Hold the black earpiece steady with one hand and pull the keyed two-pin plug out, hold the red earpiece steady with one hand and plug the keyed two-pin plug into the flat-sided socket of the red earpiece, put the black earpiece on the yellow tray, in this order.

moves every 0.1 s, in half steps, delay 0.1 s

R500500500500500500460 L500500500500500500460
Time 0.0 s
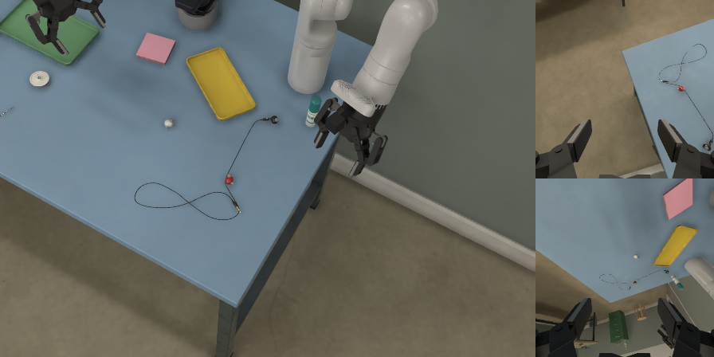C561 R428773472546584472574481564085e399660558 L554779410471587460432511573086e552659497

R508504499500498502460 L500502502500504500460
R520508500502494502460 L498506504498508502460
R538514501504490504462 L499510508499514506460
R552518498505486508500 L497514512499520508465
R560520497505484510500 L499516512499524508500e516504454
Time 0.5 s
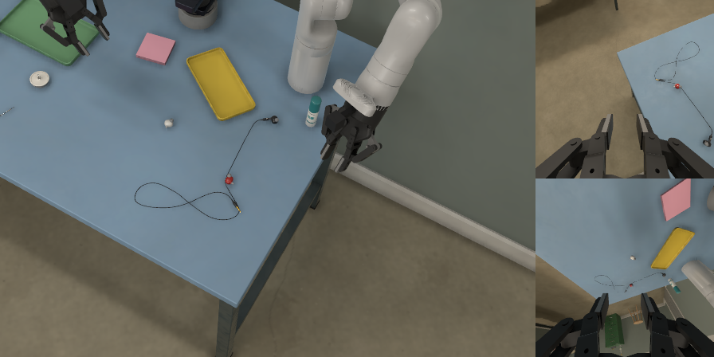C561 R434775472545586477571481568044e399660555 L553781411466586462438510578029e553659494

R566522498505484510500 L495518514499528510500e527508445
R574524498503482510500 L495520514497532512500e537512439
R580528497503480510500 L495522516497534514500e546516432
R590532496505476512500 L494526519499540516500e555524419
R602536499505472516500 L492532523502546518500
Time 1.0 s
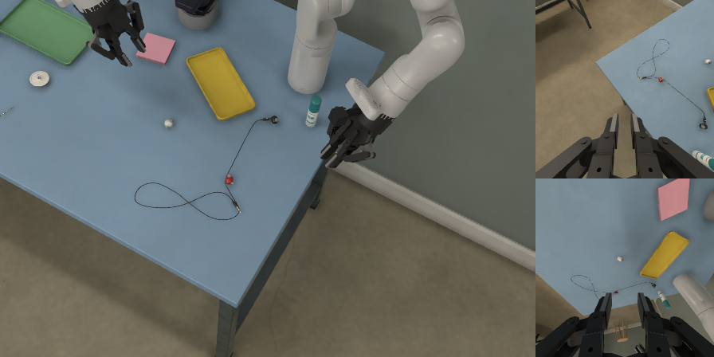C561 R454782471540591488559484579037e404662543 L552786415448581473462506592017e560662479

R608538499504470518500 L492534523504550518500
R610538497501470516500 L492532523504550518500
R608540499501472516500 L492534523506550518500
R610540499499472516500 L490534523508550517500
R608538497498470518500 L490534523509552517500
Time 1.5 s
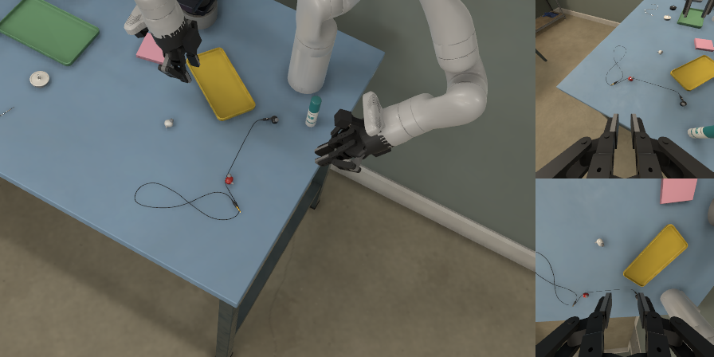C561 R484793470526596501537489592037e422671525 L550795422430571504508501600017e575673455

R608538499498470518500e606560467 L490534523509552515500
R610540501497470516500e608566475 L488534521509550515500
R608540499495470514500 L486534521511550513500
R604542497495470514500 L486538523513548511500e506570427
R600544500493472515500 L484542521511546511500e517570438
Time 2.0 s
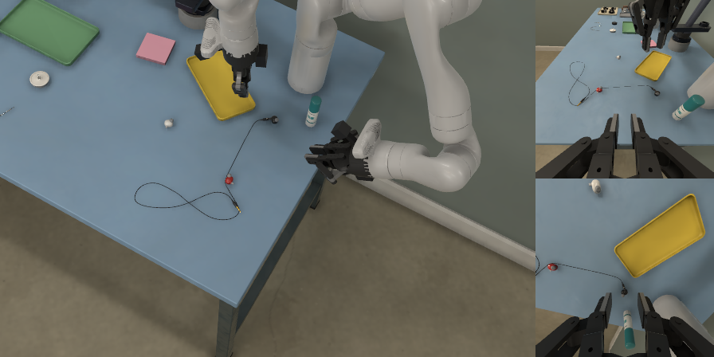C561 R514803470510599504511495599037e450689515 L547804428432559544553497585017e582690433

R586554499493474513500 L486552521511538509500e524572446
R570564500495478510500 L484558521508530505500e518568452
R542570496497486506500 L485558517504520504500e519558464
R518566498498492502500 L489550511502510502500e516544477
R501546494 L495536506
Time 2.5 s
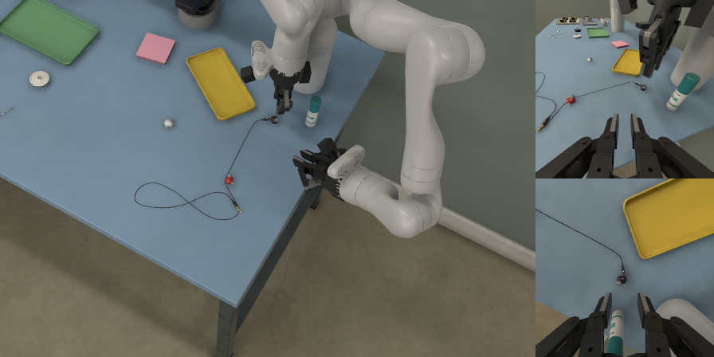C561 R532820470499600501491499600037e472712512 L543818433444550566575496566017e587708419

R498528498498500498500 L494522503
R498514500 L498510502
hold
R498500498500500500500
hold
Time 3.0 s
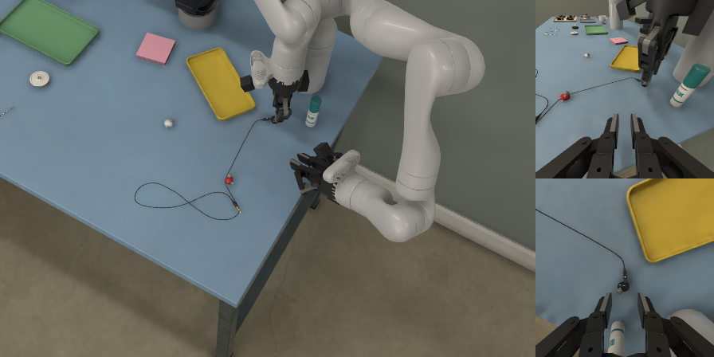C561 R532825469499600500490500600037e474715512 L542823434444550566575496566017e588713417

R500500500 L500500500
R500502500
R500506500
R500512498
R500518498 L500498498
R500520498
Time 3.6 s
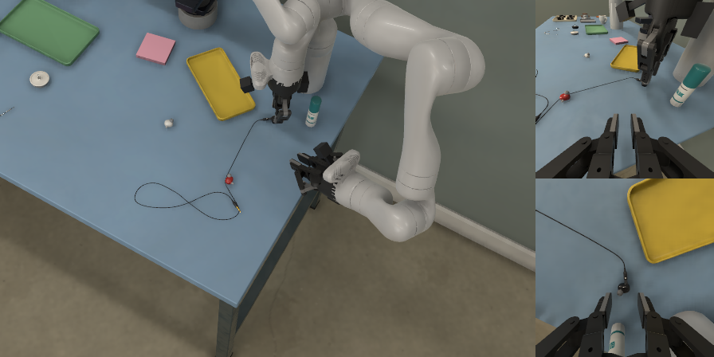C561 R532827469499600500490500600037e474716511 L542823434444550566575496566017e588713417

R500520500
R500518500 L500500498
R500512500
R500506500
hold
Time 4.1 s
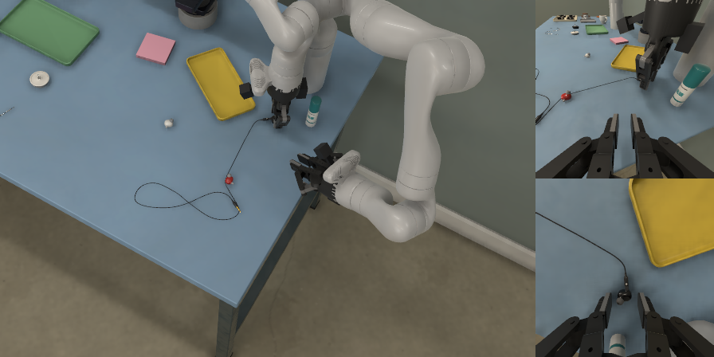C561 R532831469499600500490500600037e475718510 L542822433444550566575496566017e588712417

hold
hold
R502498500500500500463
hold
R500500500
hold
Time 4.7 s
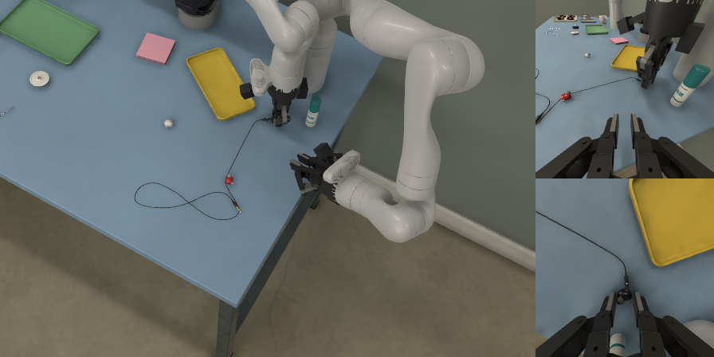C561 R532831469499600500490500600019e475718510 L542822433444550566575496566017e588713417

hold
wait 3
R500490500
R500478498500498500500
R500472496500488500500
R497480494500476500500
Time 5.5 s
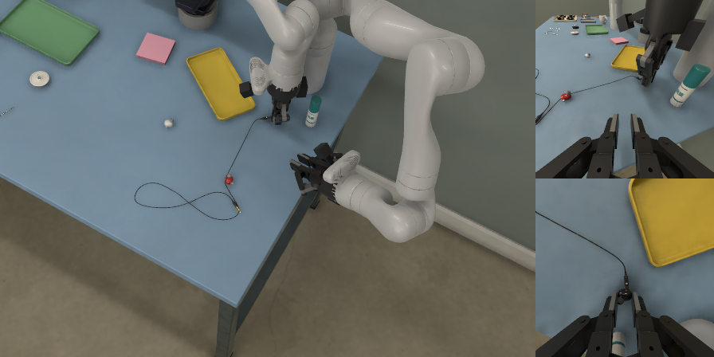C561 R532829469499600500490500599019e474717511 L542822433444550566575496566017e588713417

R495492492500464500500
R495496490500452500500
R493498489500446500500
R493500489500448500500
R493500489500448500500
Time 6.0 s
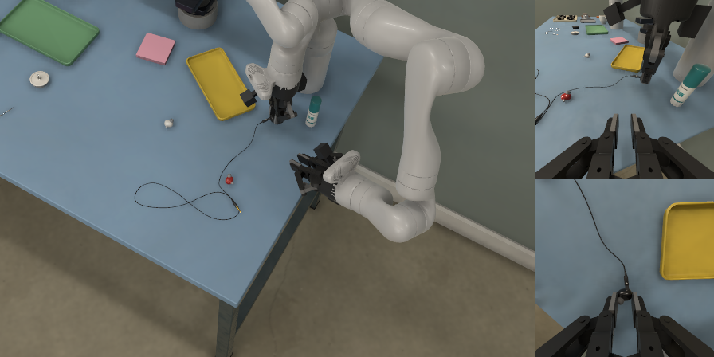C561 R530827467499600499454500589019e471716508 L542822433444550566575496566017e588713417

R493500487500446500500
R493500489500446500500
R491500489500448500500
R491502489502446500500e480508474
R491502487502444500500e471516460
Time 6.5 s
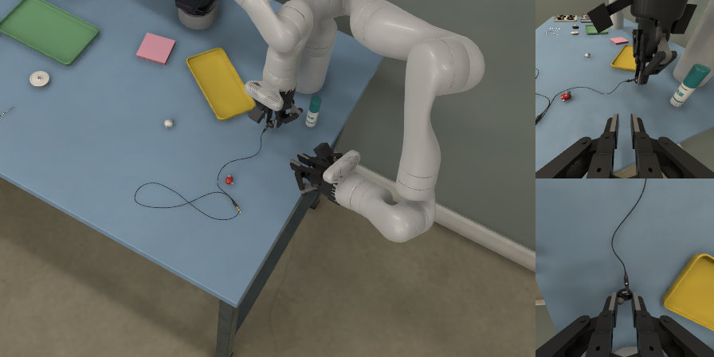C561 R528827463500600499416500555019e467717503 L542822433444550566575496566017e588713417

R491500485500442500500e464520453
R491498485500442500500e462524453
R491500485500442500500e464530455 L498500502
R489502485500442500500e466534457 L494500504
R491500485500442500500e469536461 L487502511
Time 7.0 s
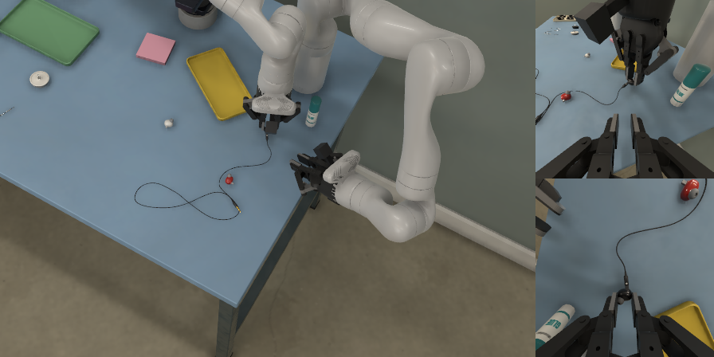C561 R526827459500600499400500502019e458723492 L542822434444550566575496566017e588712417

R493498485500442500500e471540462 L478506522
R493502485500446500500e477538470 L470506531e511496507
R493504487500452500500e486524481 L465506533e517496509
R495506490500464500500e493512491 L465508533
R497514494498480500500e497510494 L467508533
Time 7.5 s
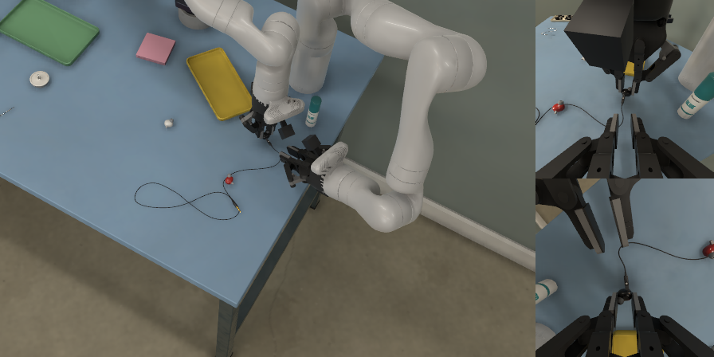C561 R524827455501600500413500451019e451732483 L536824440444550566575495566017e589712418

R498520498500490500500 L472510526
R500522502 L480514520
R500516500 L485518515
R500510502 L489520511
R500504500 L493518507
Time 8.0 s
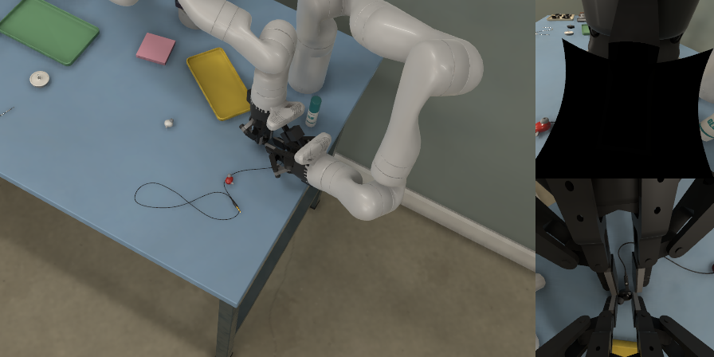C561 R523831455501600500419500442019e451735482 L529827447444550566575495566017e587713416

L494514504
L496508504
hold
hold
hold
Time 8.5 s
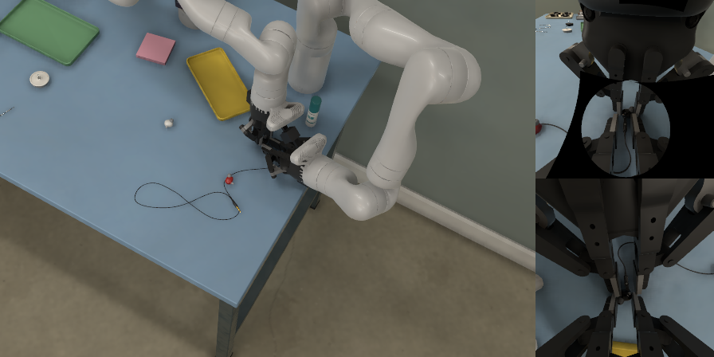C561 R523832455501600500418500442019e451735482 L527831448444550566575496566017e587716415

L502500498498500500500
L504502498496500500500e517500507
L504502498496500500500e523500510
Le521502508
L502500500498500500500
hold
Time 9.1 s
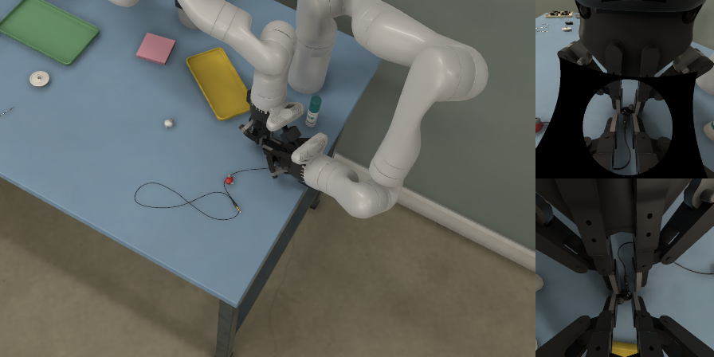C561 R523832455501600500418500442019e451735482 L528831448444551565575497566017e591716416

hold
L500500498
hold
hold
L500500500500500500483
hold
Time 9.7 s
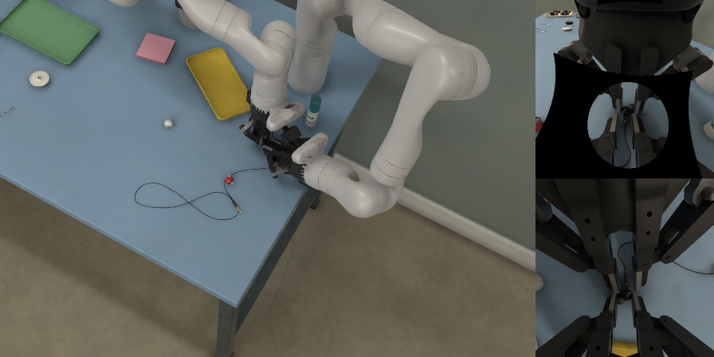C561 R523832455501600500418500442019e451735482 L528831448444552565575498566017e592716417

hold
hold
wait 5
R498500502 L502500498
L505500494
L509500491
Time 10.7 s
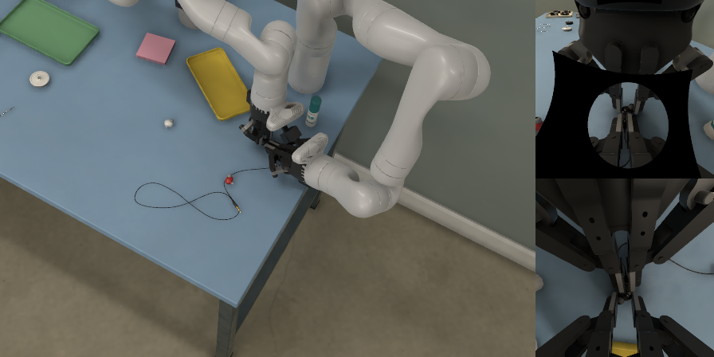C561 R523831455501600499418500442019e450735482 L528831448444552565575498566005e592716417

L511500487
R498502502500500502500 L511500487
L509500489
L507500491
L506500496
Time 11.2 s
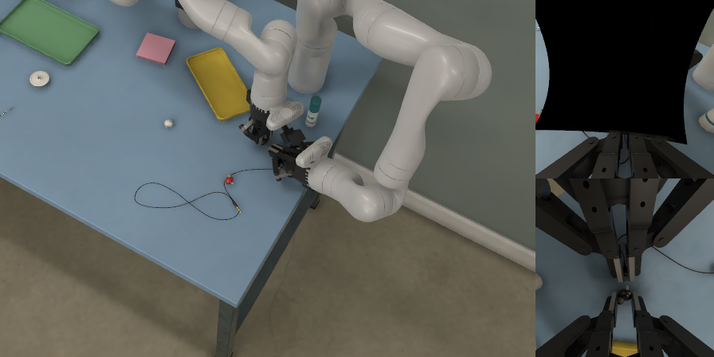C561 R523832455500600499419500442019e451735482 L530831445444552565575498566005e592716417

L502500498
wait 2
L500500500
hold
R502500498500500500517
L500498498
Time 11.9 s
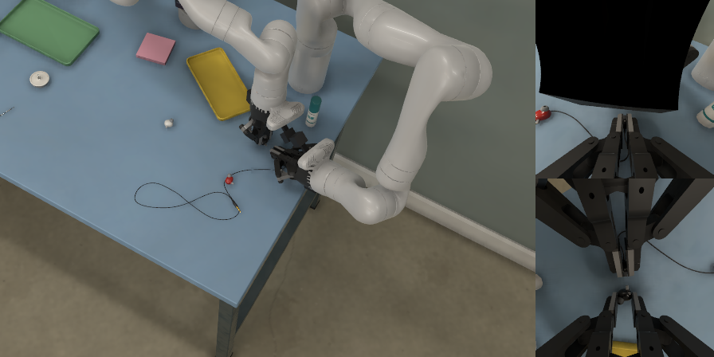C561 R523832455500600499419500442019e451735482 L531831444444552565575498566005e593717417

L502494498
R500498502 L506484496
R500494502 L509474491
R500478500 L509466489
R498462498 L509466489
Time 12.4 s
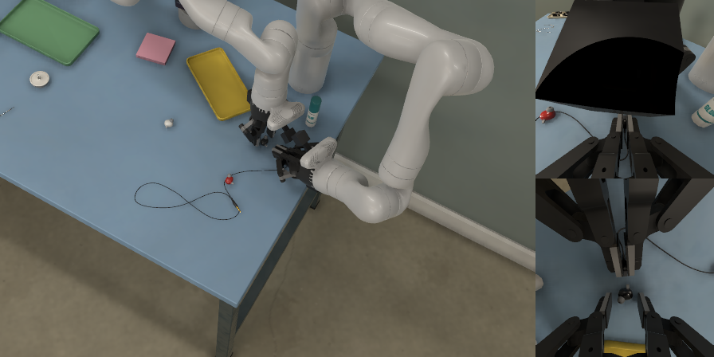C561 R523831455500600499419500442036e451735482 L532828443444552565575498566005e593714419

R497456494500498498500 L505474490500498500500
R493462489500494498500 L497484488502496500500
R480478476498488498500 L486482479502490502500
R468488459496482498500 L477480466502482502500
R455498442496478496500 L468484453502476500500
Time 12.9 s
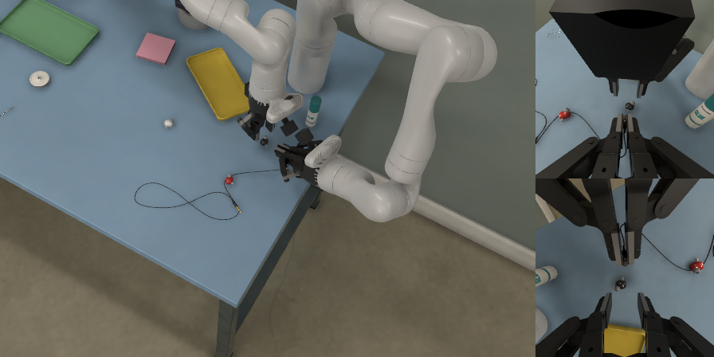C561 R521822452502600498422500438036e448729482 L532821439442551563572498569005e593709422

R450500434496474494500 L461490447502472500500e500494504
R448500430493470493500 L459502445502470500500e502504500
R450500436493472493500 L462516449502470500500e510514495
R464504453496480496500e456514480 L471518464500478502500e509516493
R480506474498488498500e475520484 L484514479500486502500e508510497
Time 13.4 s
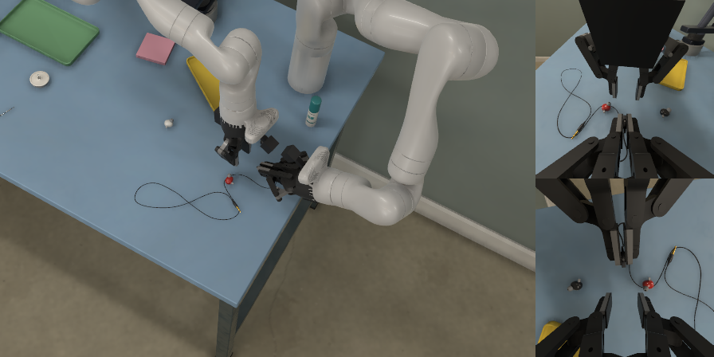C561 R507822433508599494441500419036e431731475 L521820424427551546551495586005e594711421

R491508487500492498500e481532484 L489510487500490500500e508508499
R489508485500494498500e472552476 L489510487500492500500
R489510483498496498500e474560476 L491510489500494500500
R493510487498498498500e483550483 L493508493500496500500
R496510494500498500500e491534491 L496504496
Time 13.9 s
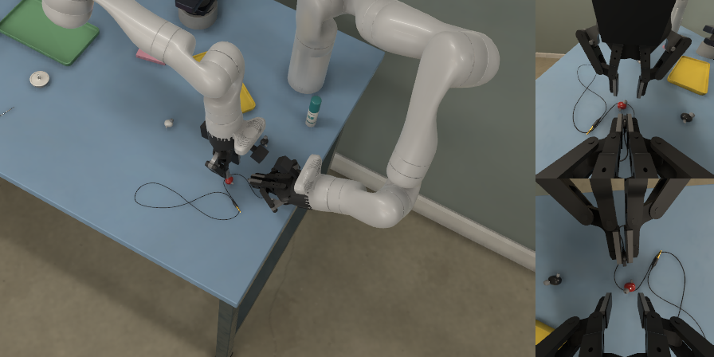C561 R504823429510599494446500416036e426740470 L518823421424550541545496589005e595713420

hold
hold
hold
R500502500 L498502500
R500506500500502500500 L494504501
R498516500500504502500 L490510501500504498500
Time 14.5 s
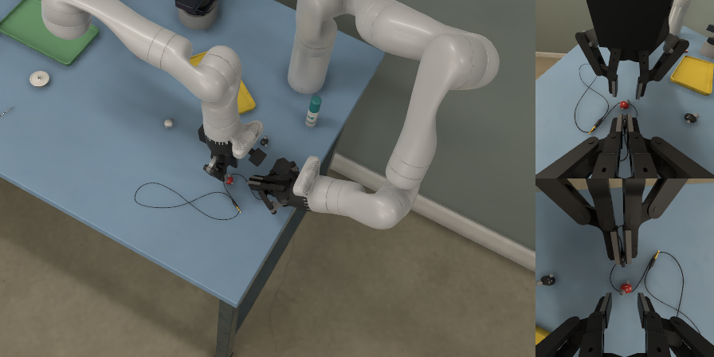C561 R503825428510599494447500415036e425745469 L518823420423550540544496590005e595713420

R496522500502506502500 L490516501
R498524500502504502500 L494518499500504500500
R500520498 L498518498
R500516500 L500512500
R500510500 L500508500
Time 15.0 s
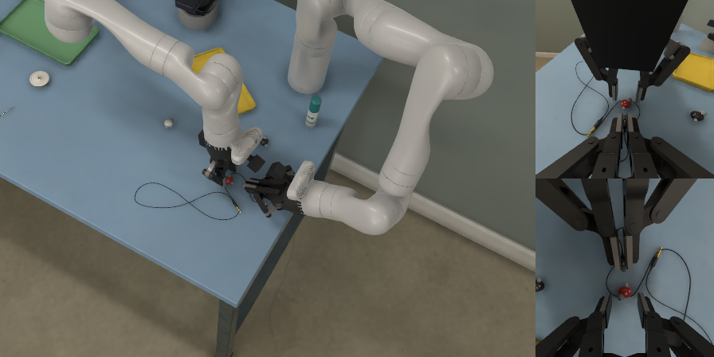C561 R502830428509599494444500417036e426747469 L516827420425550542547495588005e593717417

hold
R500502500
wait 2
R500500500500500500464 L498502502
L494504503
L490508505
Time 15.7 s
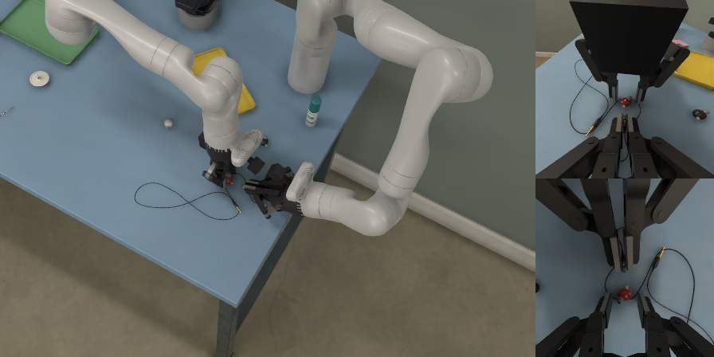C561 R502831428509599494444500417036e426748469 L516829420425551542547496588005e593717417

L488510505
L490508505
L494506503
L496504500
hold
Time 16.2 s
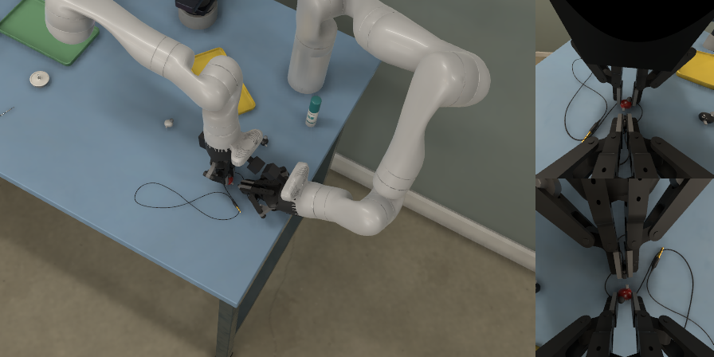C561 R502831428509599494444500417018e426748469 L513831421425551542547495588005e593719415

hold
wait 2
L498500500502500500500
L496500500504502500500
L494502501506502499500
L494502501
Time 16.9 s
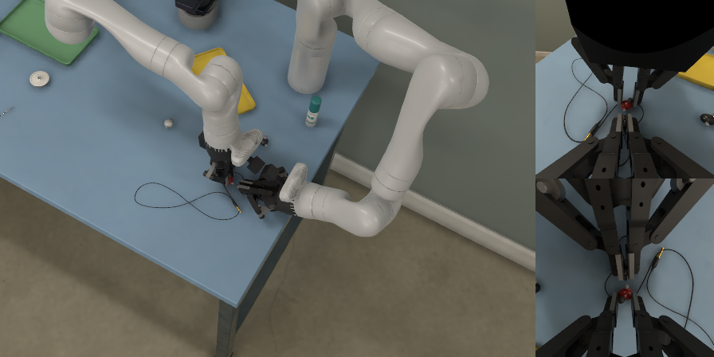C561 R502831428509599494444500417018e426748469 L513831421425550543547494588005e592720415

L492502503502502500500
L492500505
L490500505
L491500507
R502504500 L489500507
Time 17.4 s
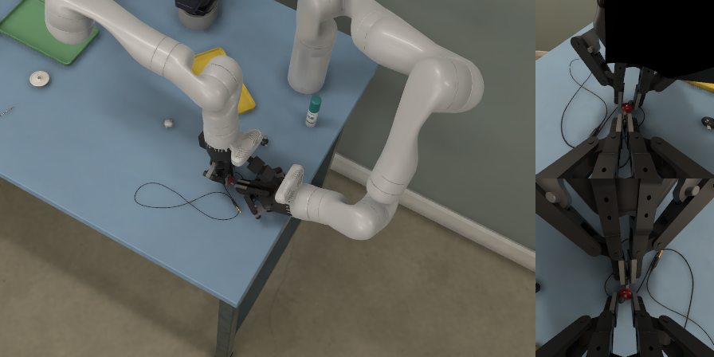C561 R502831428508599494444500417018e426748469 L511831422426550545548492587005e590721414

R504504500 L489500507
R506504497 L487500507
R508504497 L485500509
L485500509
R510504497 L485500509
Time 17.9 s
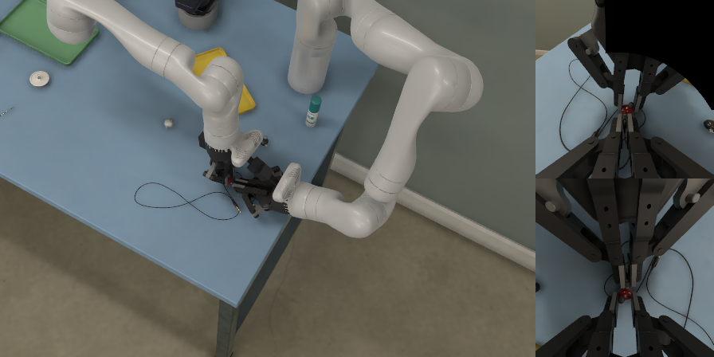C561 R502831428508600495444500417018e427748469 L510831422426550545548492588005e590720414

L485500509
hold
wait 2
L489500509
R508504499 L493500507
R506504501 L496500504
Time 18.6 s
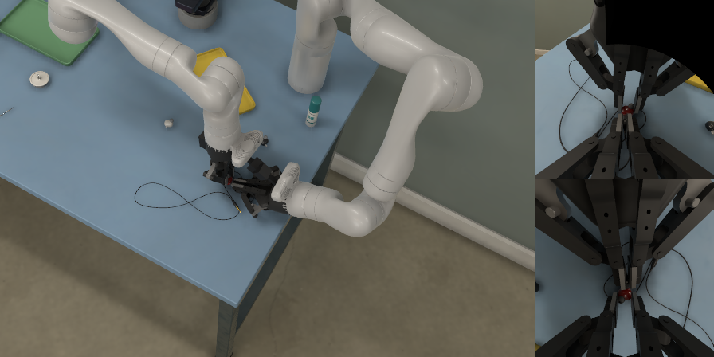C561 R502831428507600495444500417018e427748469 L509831422426551544547492588005e589720414

R504504502 L500500502
R502504502 L504500502
R500504502 L504500500
R498504502 L504500498
hold
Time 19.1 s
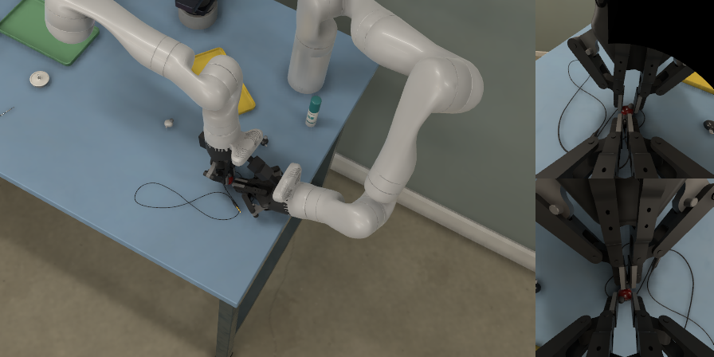C561 R502831428509599494444500417018e426747469 L510831423426549545548492587005e590721413

hold
R496504502500500500518 L504500498500498500530
hold
hold
hold
hold
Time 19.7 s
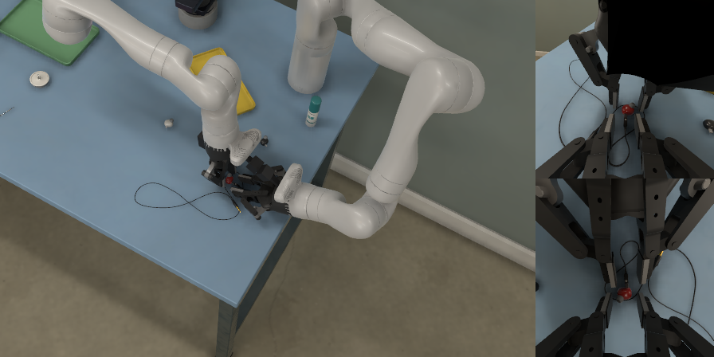C561 R502832428509599494444500417036e425748469 L510831422425549545547492588036e591721414

hold
R502498500 L500498500
hold
R500488500 L502488498
R498474500 L504474498
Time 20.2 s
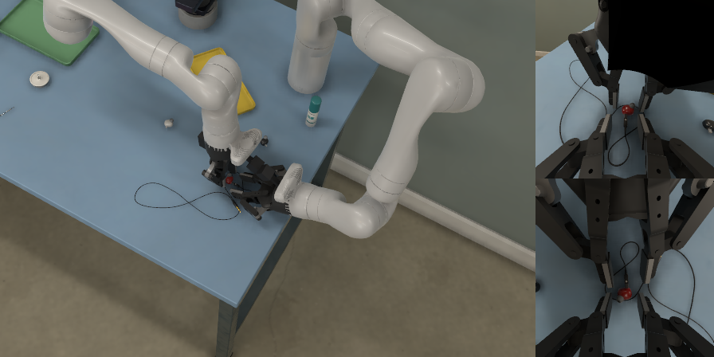C561 R502831428509599494444500417036e425747469 L510830422425549545547492588036e591720414

R492460503e492482503 L508464497e491464515
R485454507e484478501 L510458501500502498500e489460517
R471454513 L515462511498504496500e494458523
R454458522 L522474526493506493500
R430464530 L532482543491510489500
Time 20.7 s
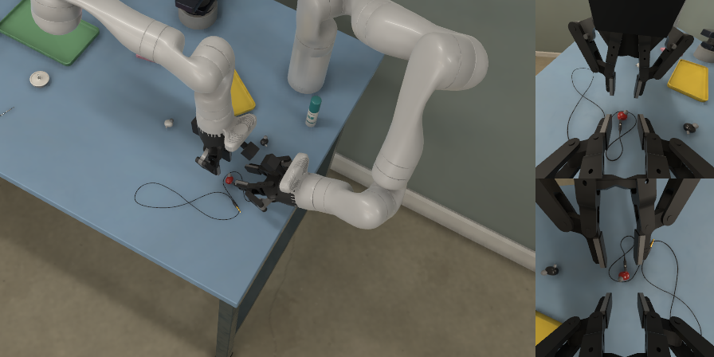C561 R497820431509599494444500417036e421742469 L514821424427552545549492587036e589711418

R415462537e404462500 L543484559487514485500
R407458542e398462507 L550486570483516483500
R405458542e399460515 L550486574481518484500
R405460542e403460520 L544490569483518485500
R405458544e406462526 L533500559485516489500
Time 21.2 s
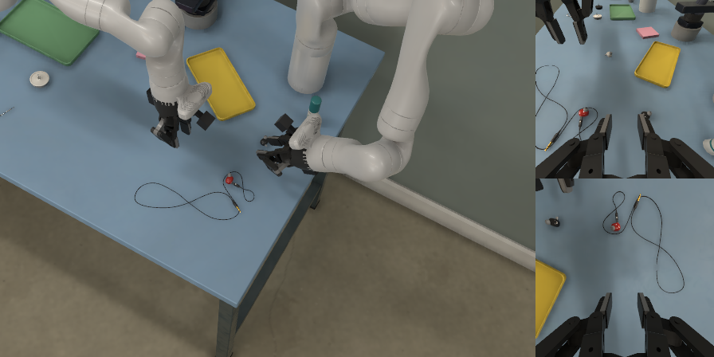C561 R474809441509599493444499417036e394730470 L526817441442568545560498580036e587693432

R405458542e406464532 L518514545489510493500
R405458542e409466536 L504524528496506494500
R409460540e415470539 L497524514
R417464537e423474541 L495516508
R434472530 L496510502
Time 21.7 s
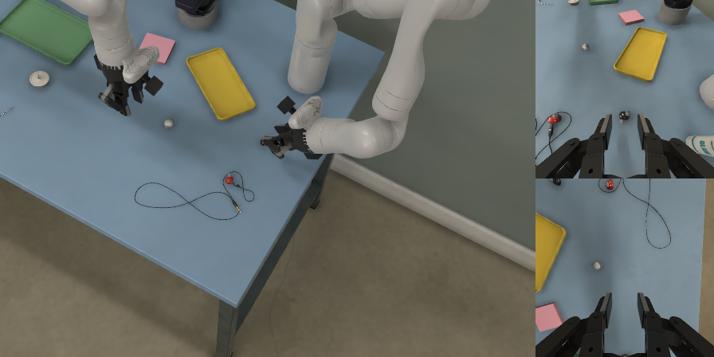C561 R448798453509599493444499417036e368720480 L529822450448573544565500576036e585689436

R458482520
R477488510 L500500500498500500500
R490496505
hold
L500500500
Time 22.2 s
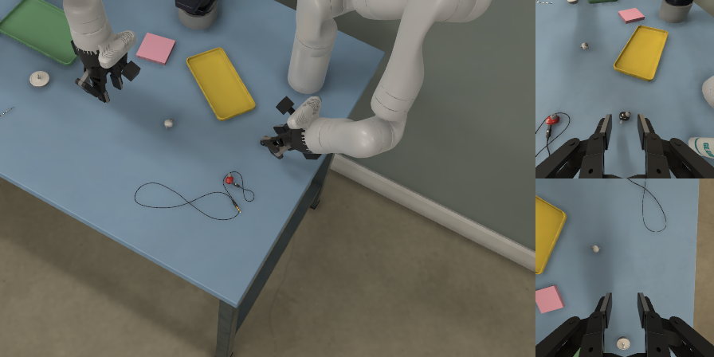C561 R440794457509599494444500417036e358716486 L528822450448573544565500576036e586690435

hold
hold
L494504504500504500500
L489510509500508500500
L483516513502514500500
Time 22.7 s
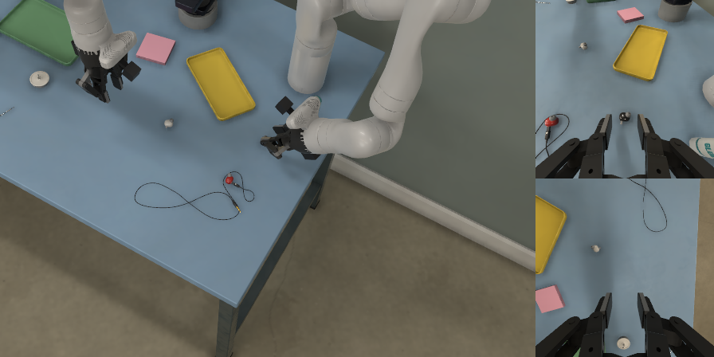C561 R440794457509599494444500417036e358716486 L527823451449573545566500575036e585690435

L483522513500514500500
L489526509500510500500
L494526504
L498520502
L500512500
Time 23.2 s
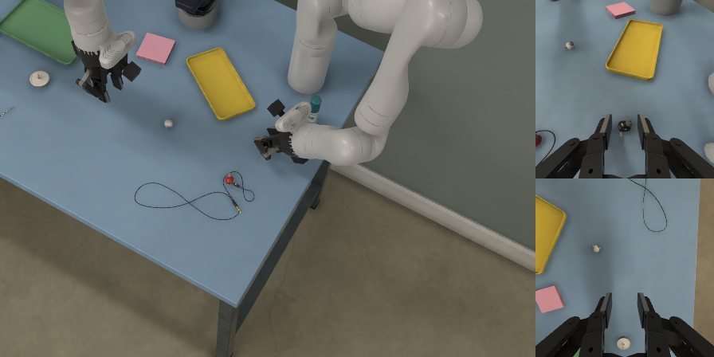C561 R440794457509599494444500417036e358717486 L524829453453573550573500569036e582696427

hold
hold
L500500500
hold
L500500500500500500464
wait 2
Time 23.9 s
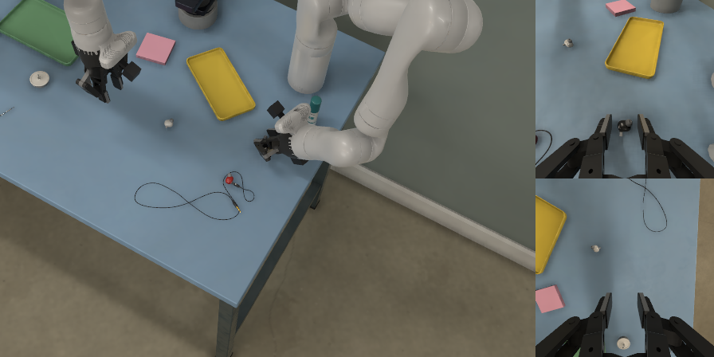C561 R440794457509599494444500417036e358717486 L525830453453573550572500569030e583697426

hold
hold
hold
hold
hold
L500488500
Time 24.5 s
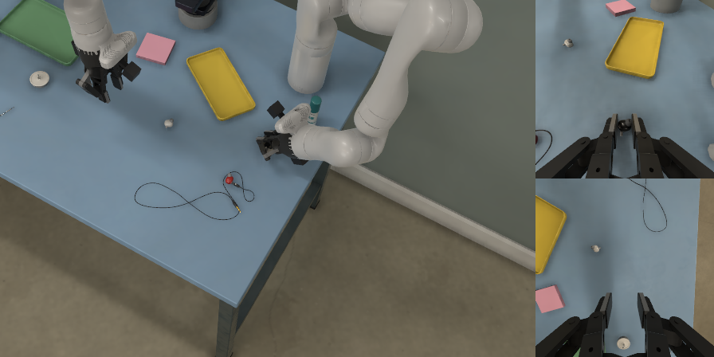C561 R440794457509599494444500417036e358717486 L525830453453573550572500569019e583697426

L500474500
L496456504500502500500
L491446515500504500500
L479454534500510500500e463456533
L464472553500516500500
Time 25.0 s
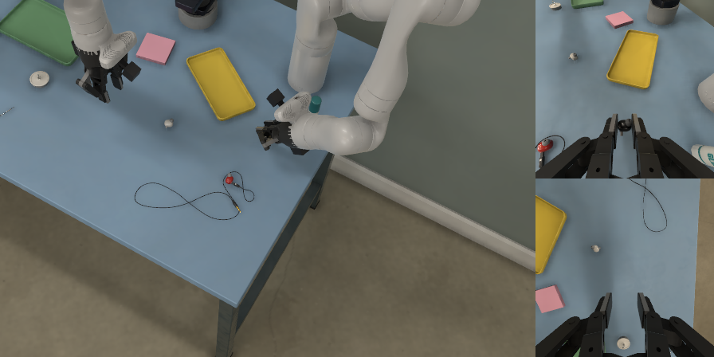C561 R440794457509599494444500417036e358717486 L523820455454573550574500567019e580689433

L452488572500522500500
L443496583500524500500
L439500589500526500500
L441500589500526500500
L443498587500526502500
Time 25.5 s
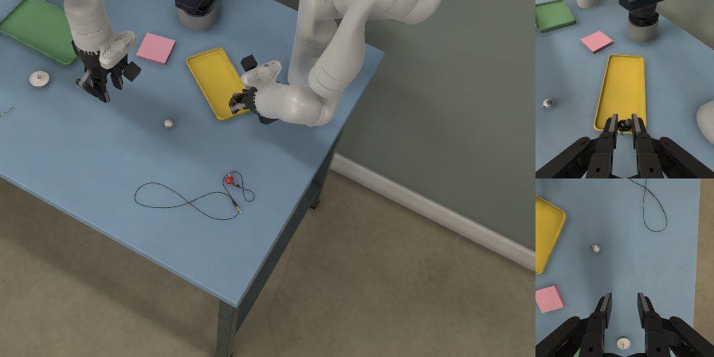C561 R440794457509599494444500417036e358717486 L507818479468573560588499547019e561686431

L448500579500524502500
L461508562500518502500e430516482
L473516540500510502500e446522478
L486526519500504500500e471532468
L495534506e485542463
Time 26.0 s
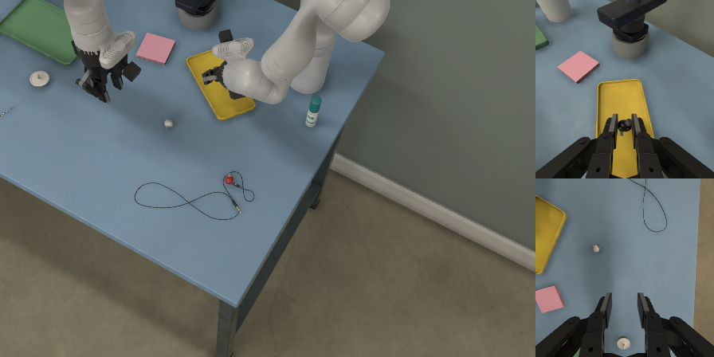C561 R440794457509599494444500417036e358717486 L498821494477573564594500534019e545690427

L500536500e491542463
L500532498e493538468
L500524498e494526478
L500514498e495514488
L500506500e498506496
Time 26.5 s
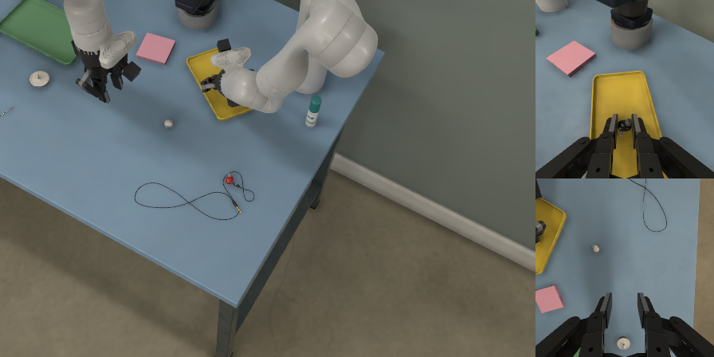C561 R440794457509599494444500417036e358716486 L498829494477573564594500534019e542700418

L500502500e498500500
Le498500500
hold
L500500498500500500523
hold
L500500500
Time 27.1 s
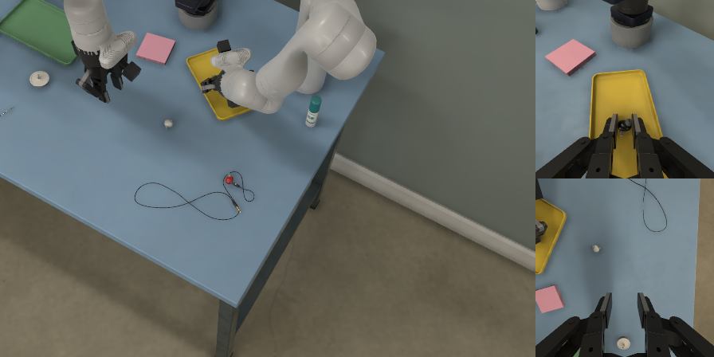C561 R440794457509599494444500417036e358717486 L498829494477573564594500534019e542701417

hold
hold
L500500500
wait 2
L500496498
L503486492
L505474486
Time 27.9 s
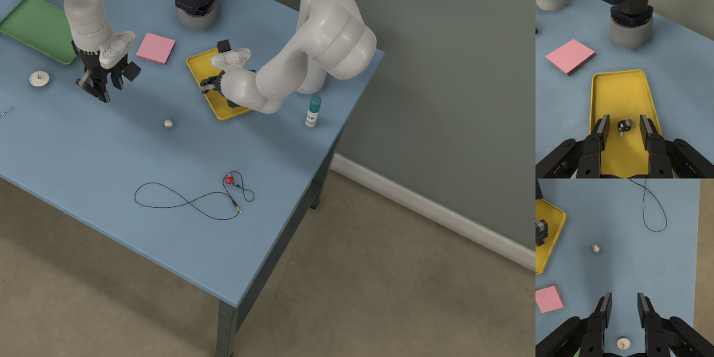C561 R440794457509599494444500417036e358717486 L498829494477573564594500534042e542701418

L505462484
L505452484
L505438488e522434566
L503428492e523428580
L501422494e524430588
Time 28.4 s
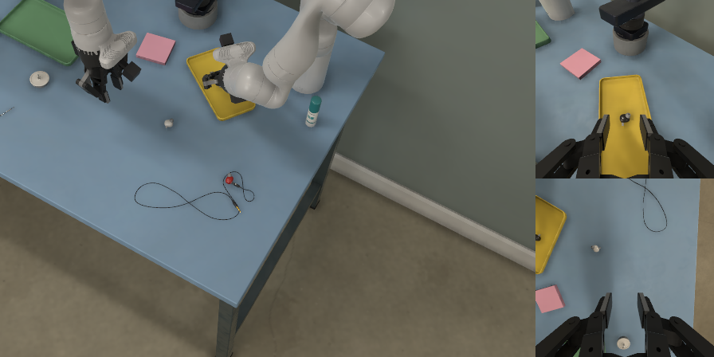C561 R440794457509599494444500417036e358717486 L499817490477574564594500534042e547686430

L501422494e524438588
L502438498e518458567
L500462498e511478539
L500484500e503494514
L500496500
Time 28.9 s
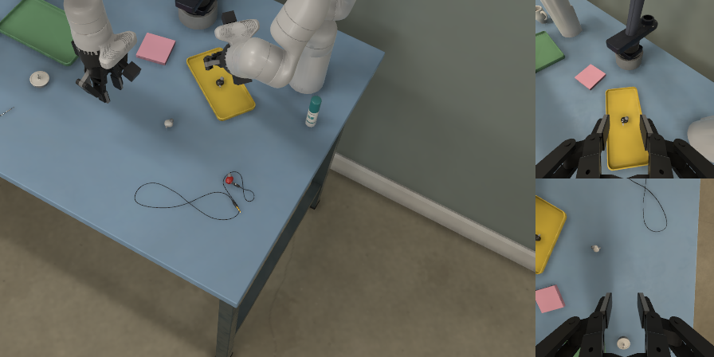C561 R440794457509599494444500417036e358717486 L500800488477574564594500534042e553672451

hold
hold
hold
hold
hold
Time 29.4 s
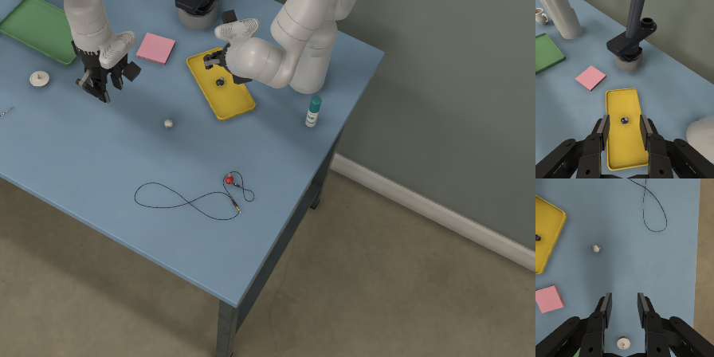C561 R440794457509599494444500417036e358717486 L500799488477573564594500534042e553672451

hold
hold
hold
hold
hold
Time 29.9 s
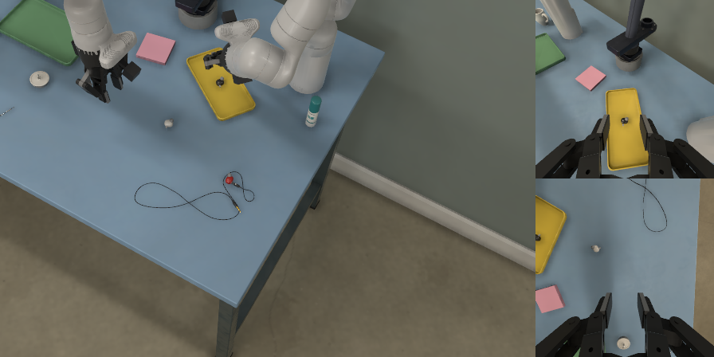C561 R440794457509599494444500417036e358716486 L500799488477573564594500534042e553672451

done
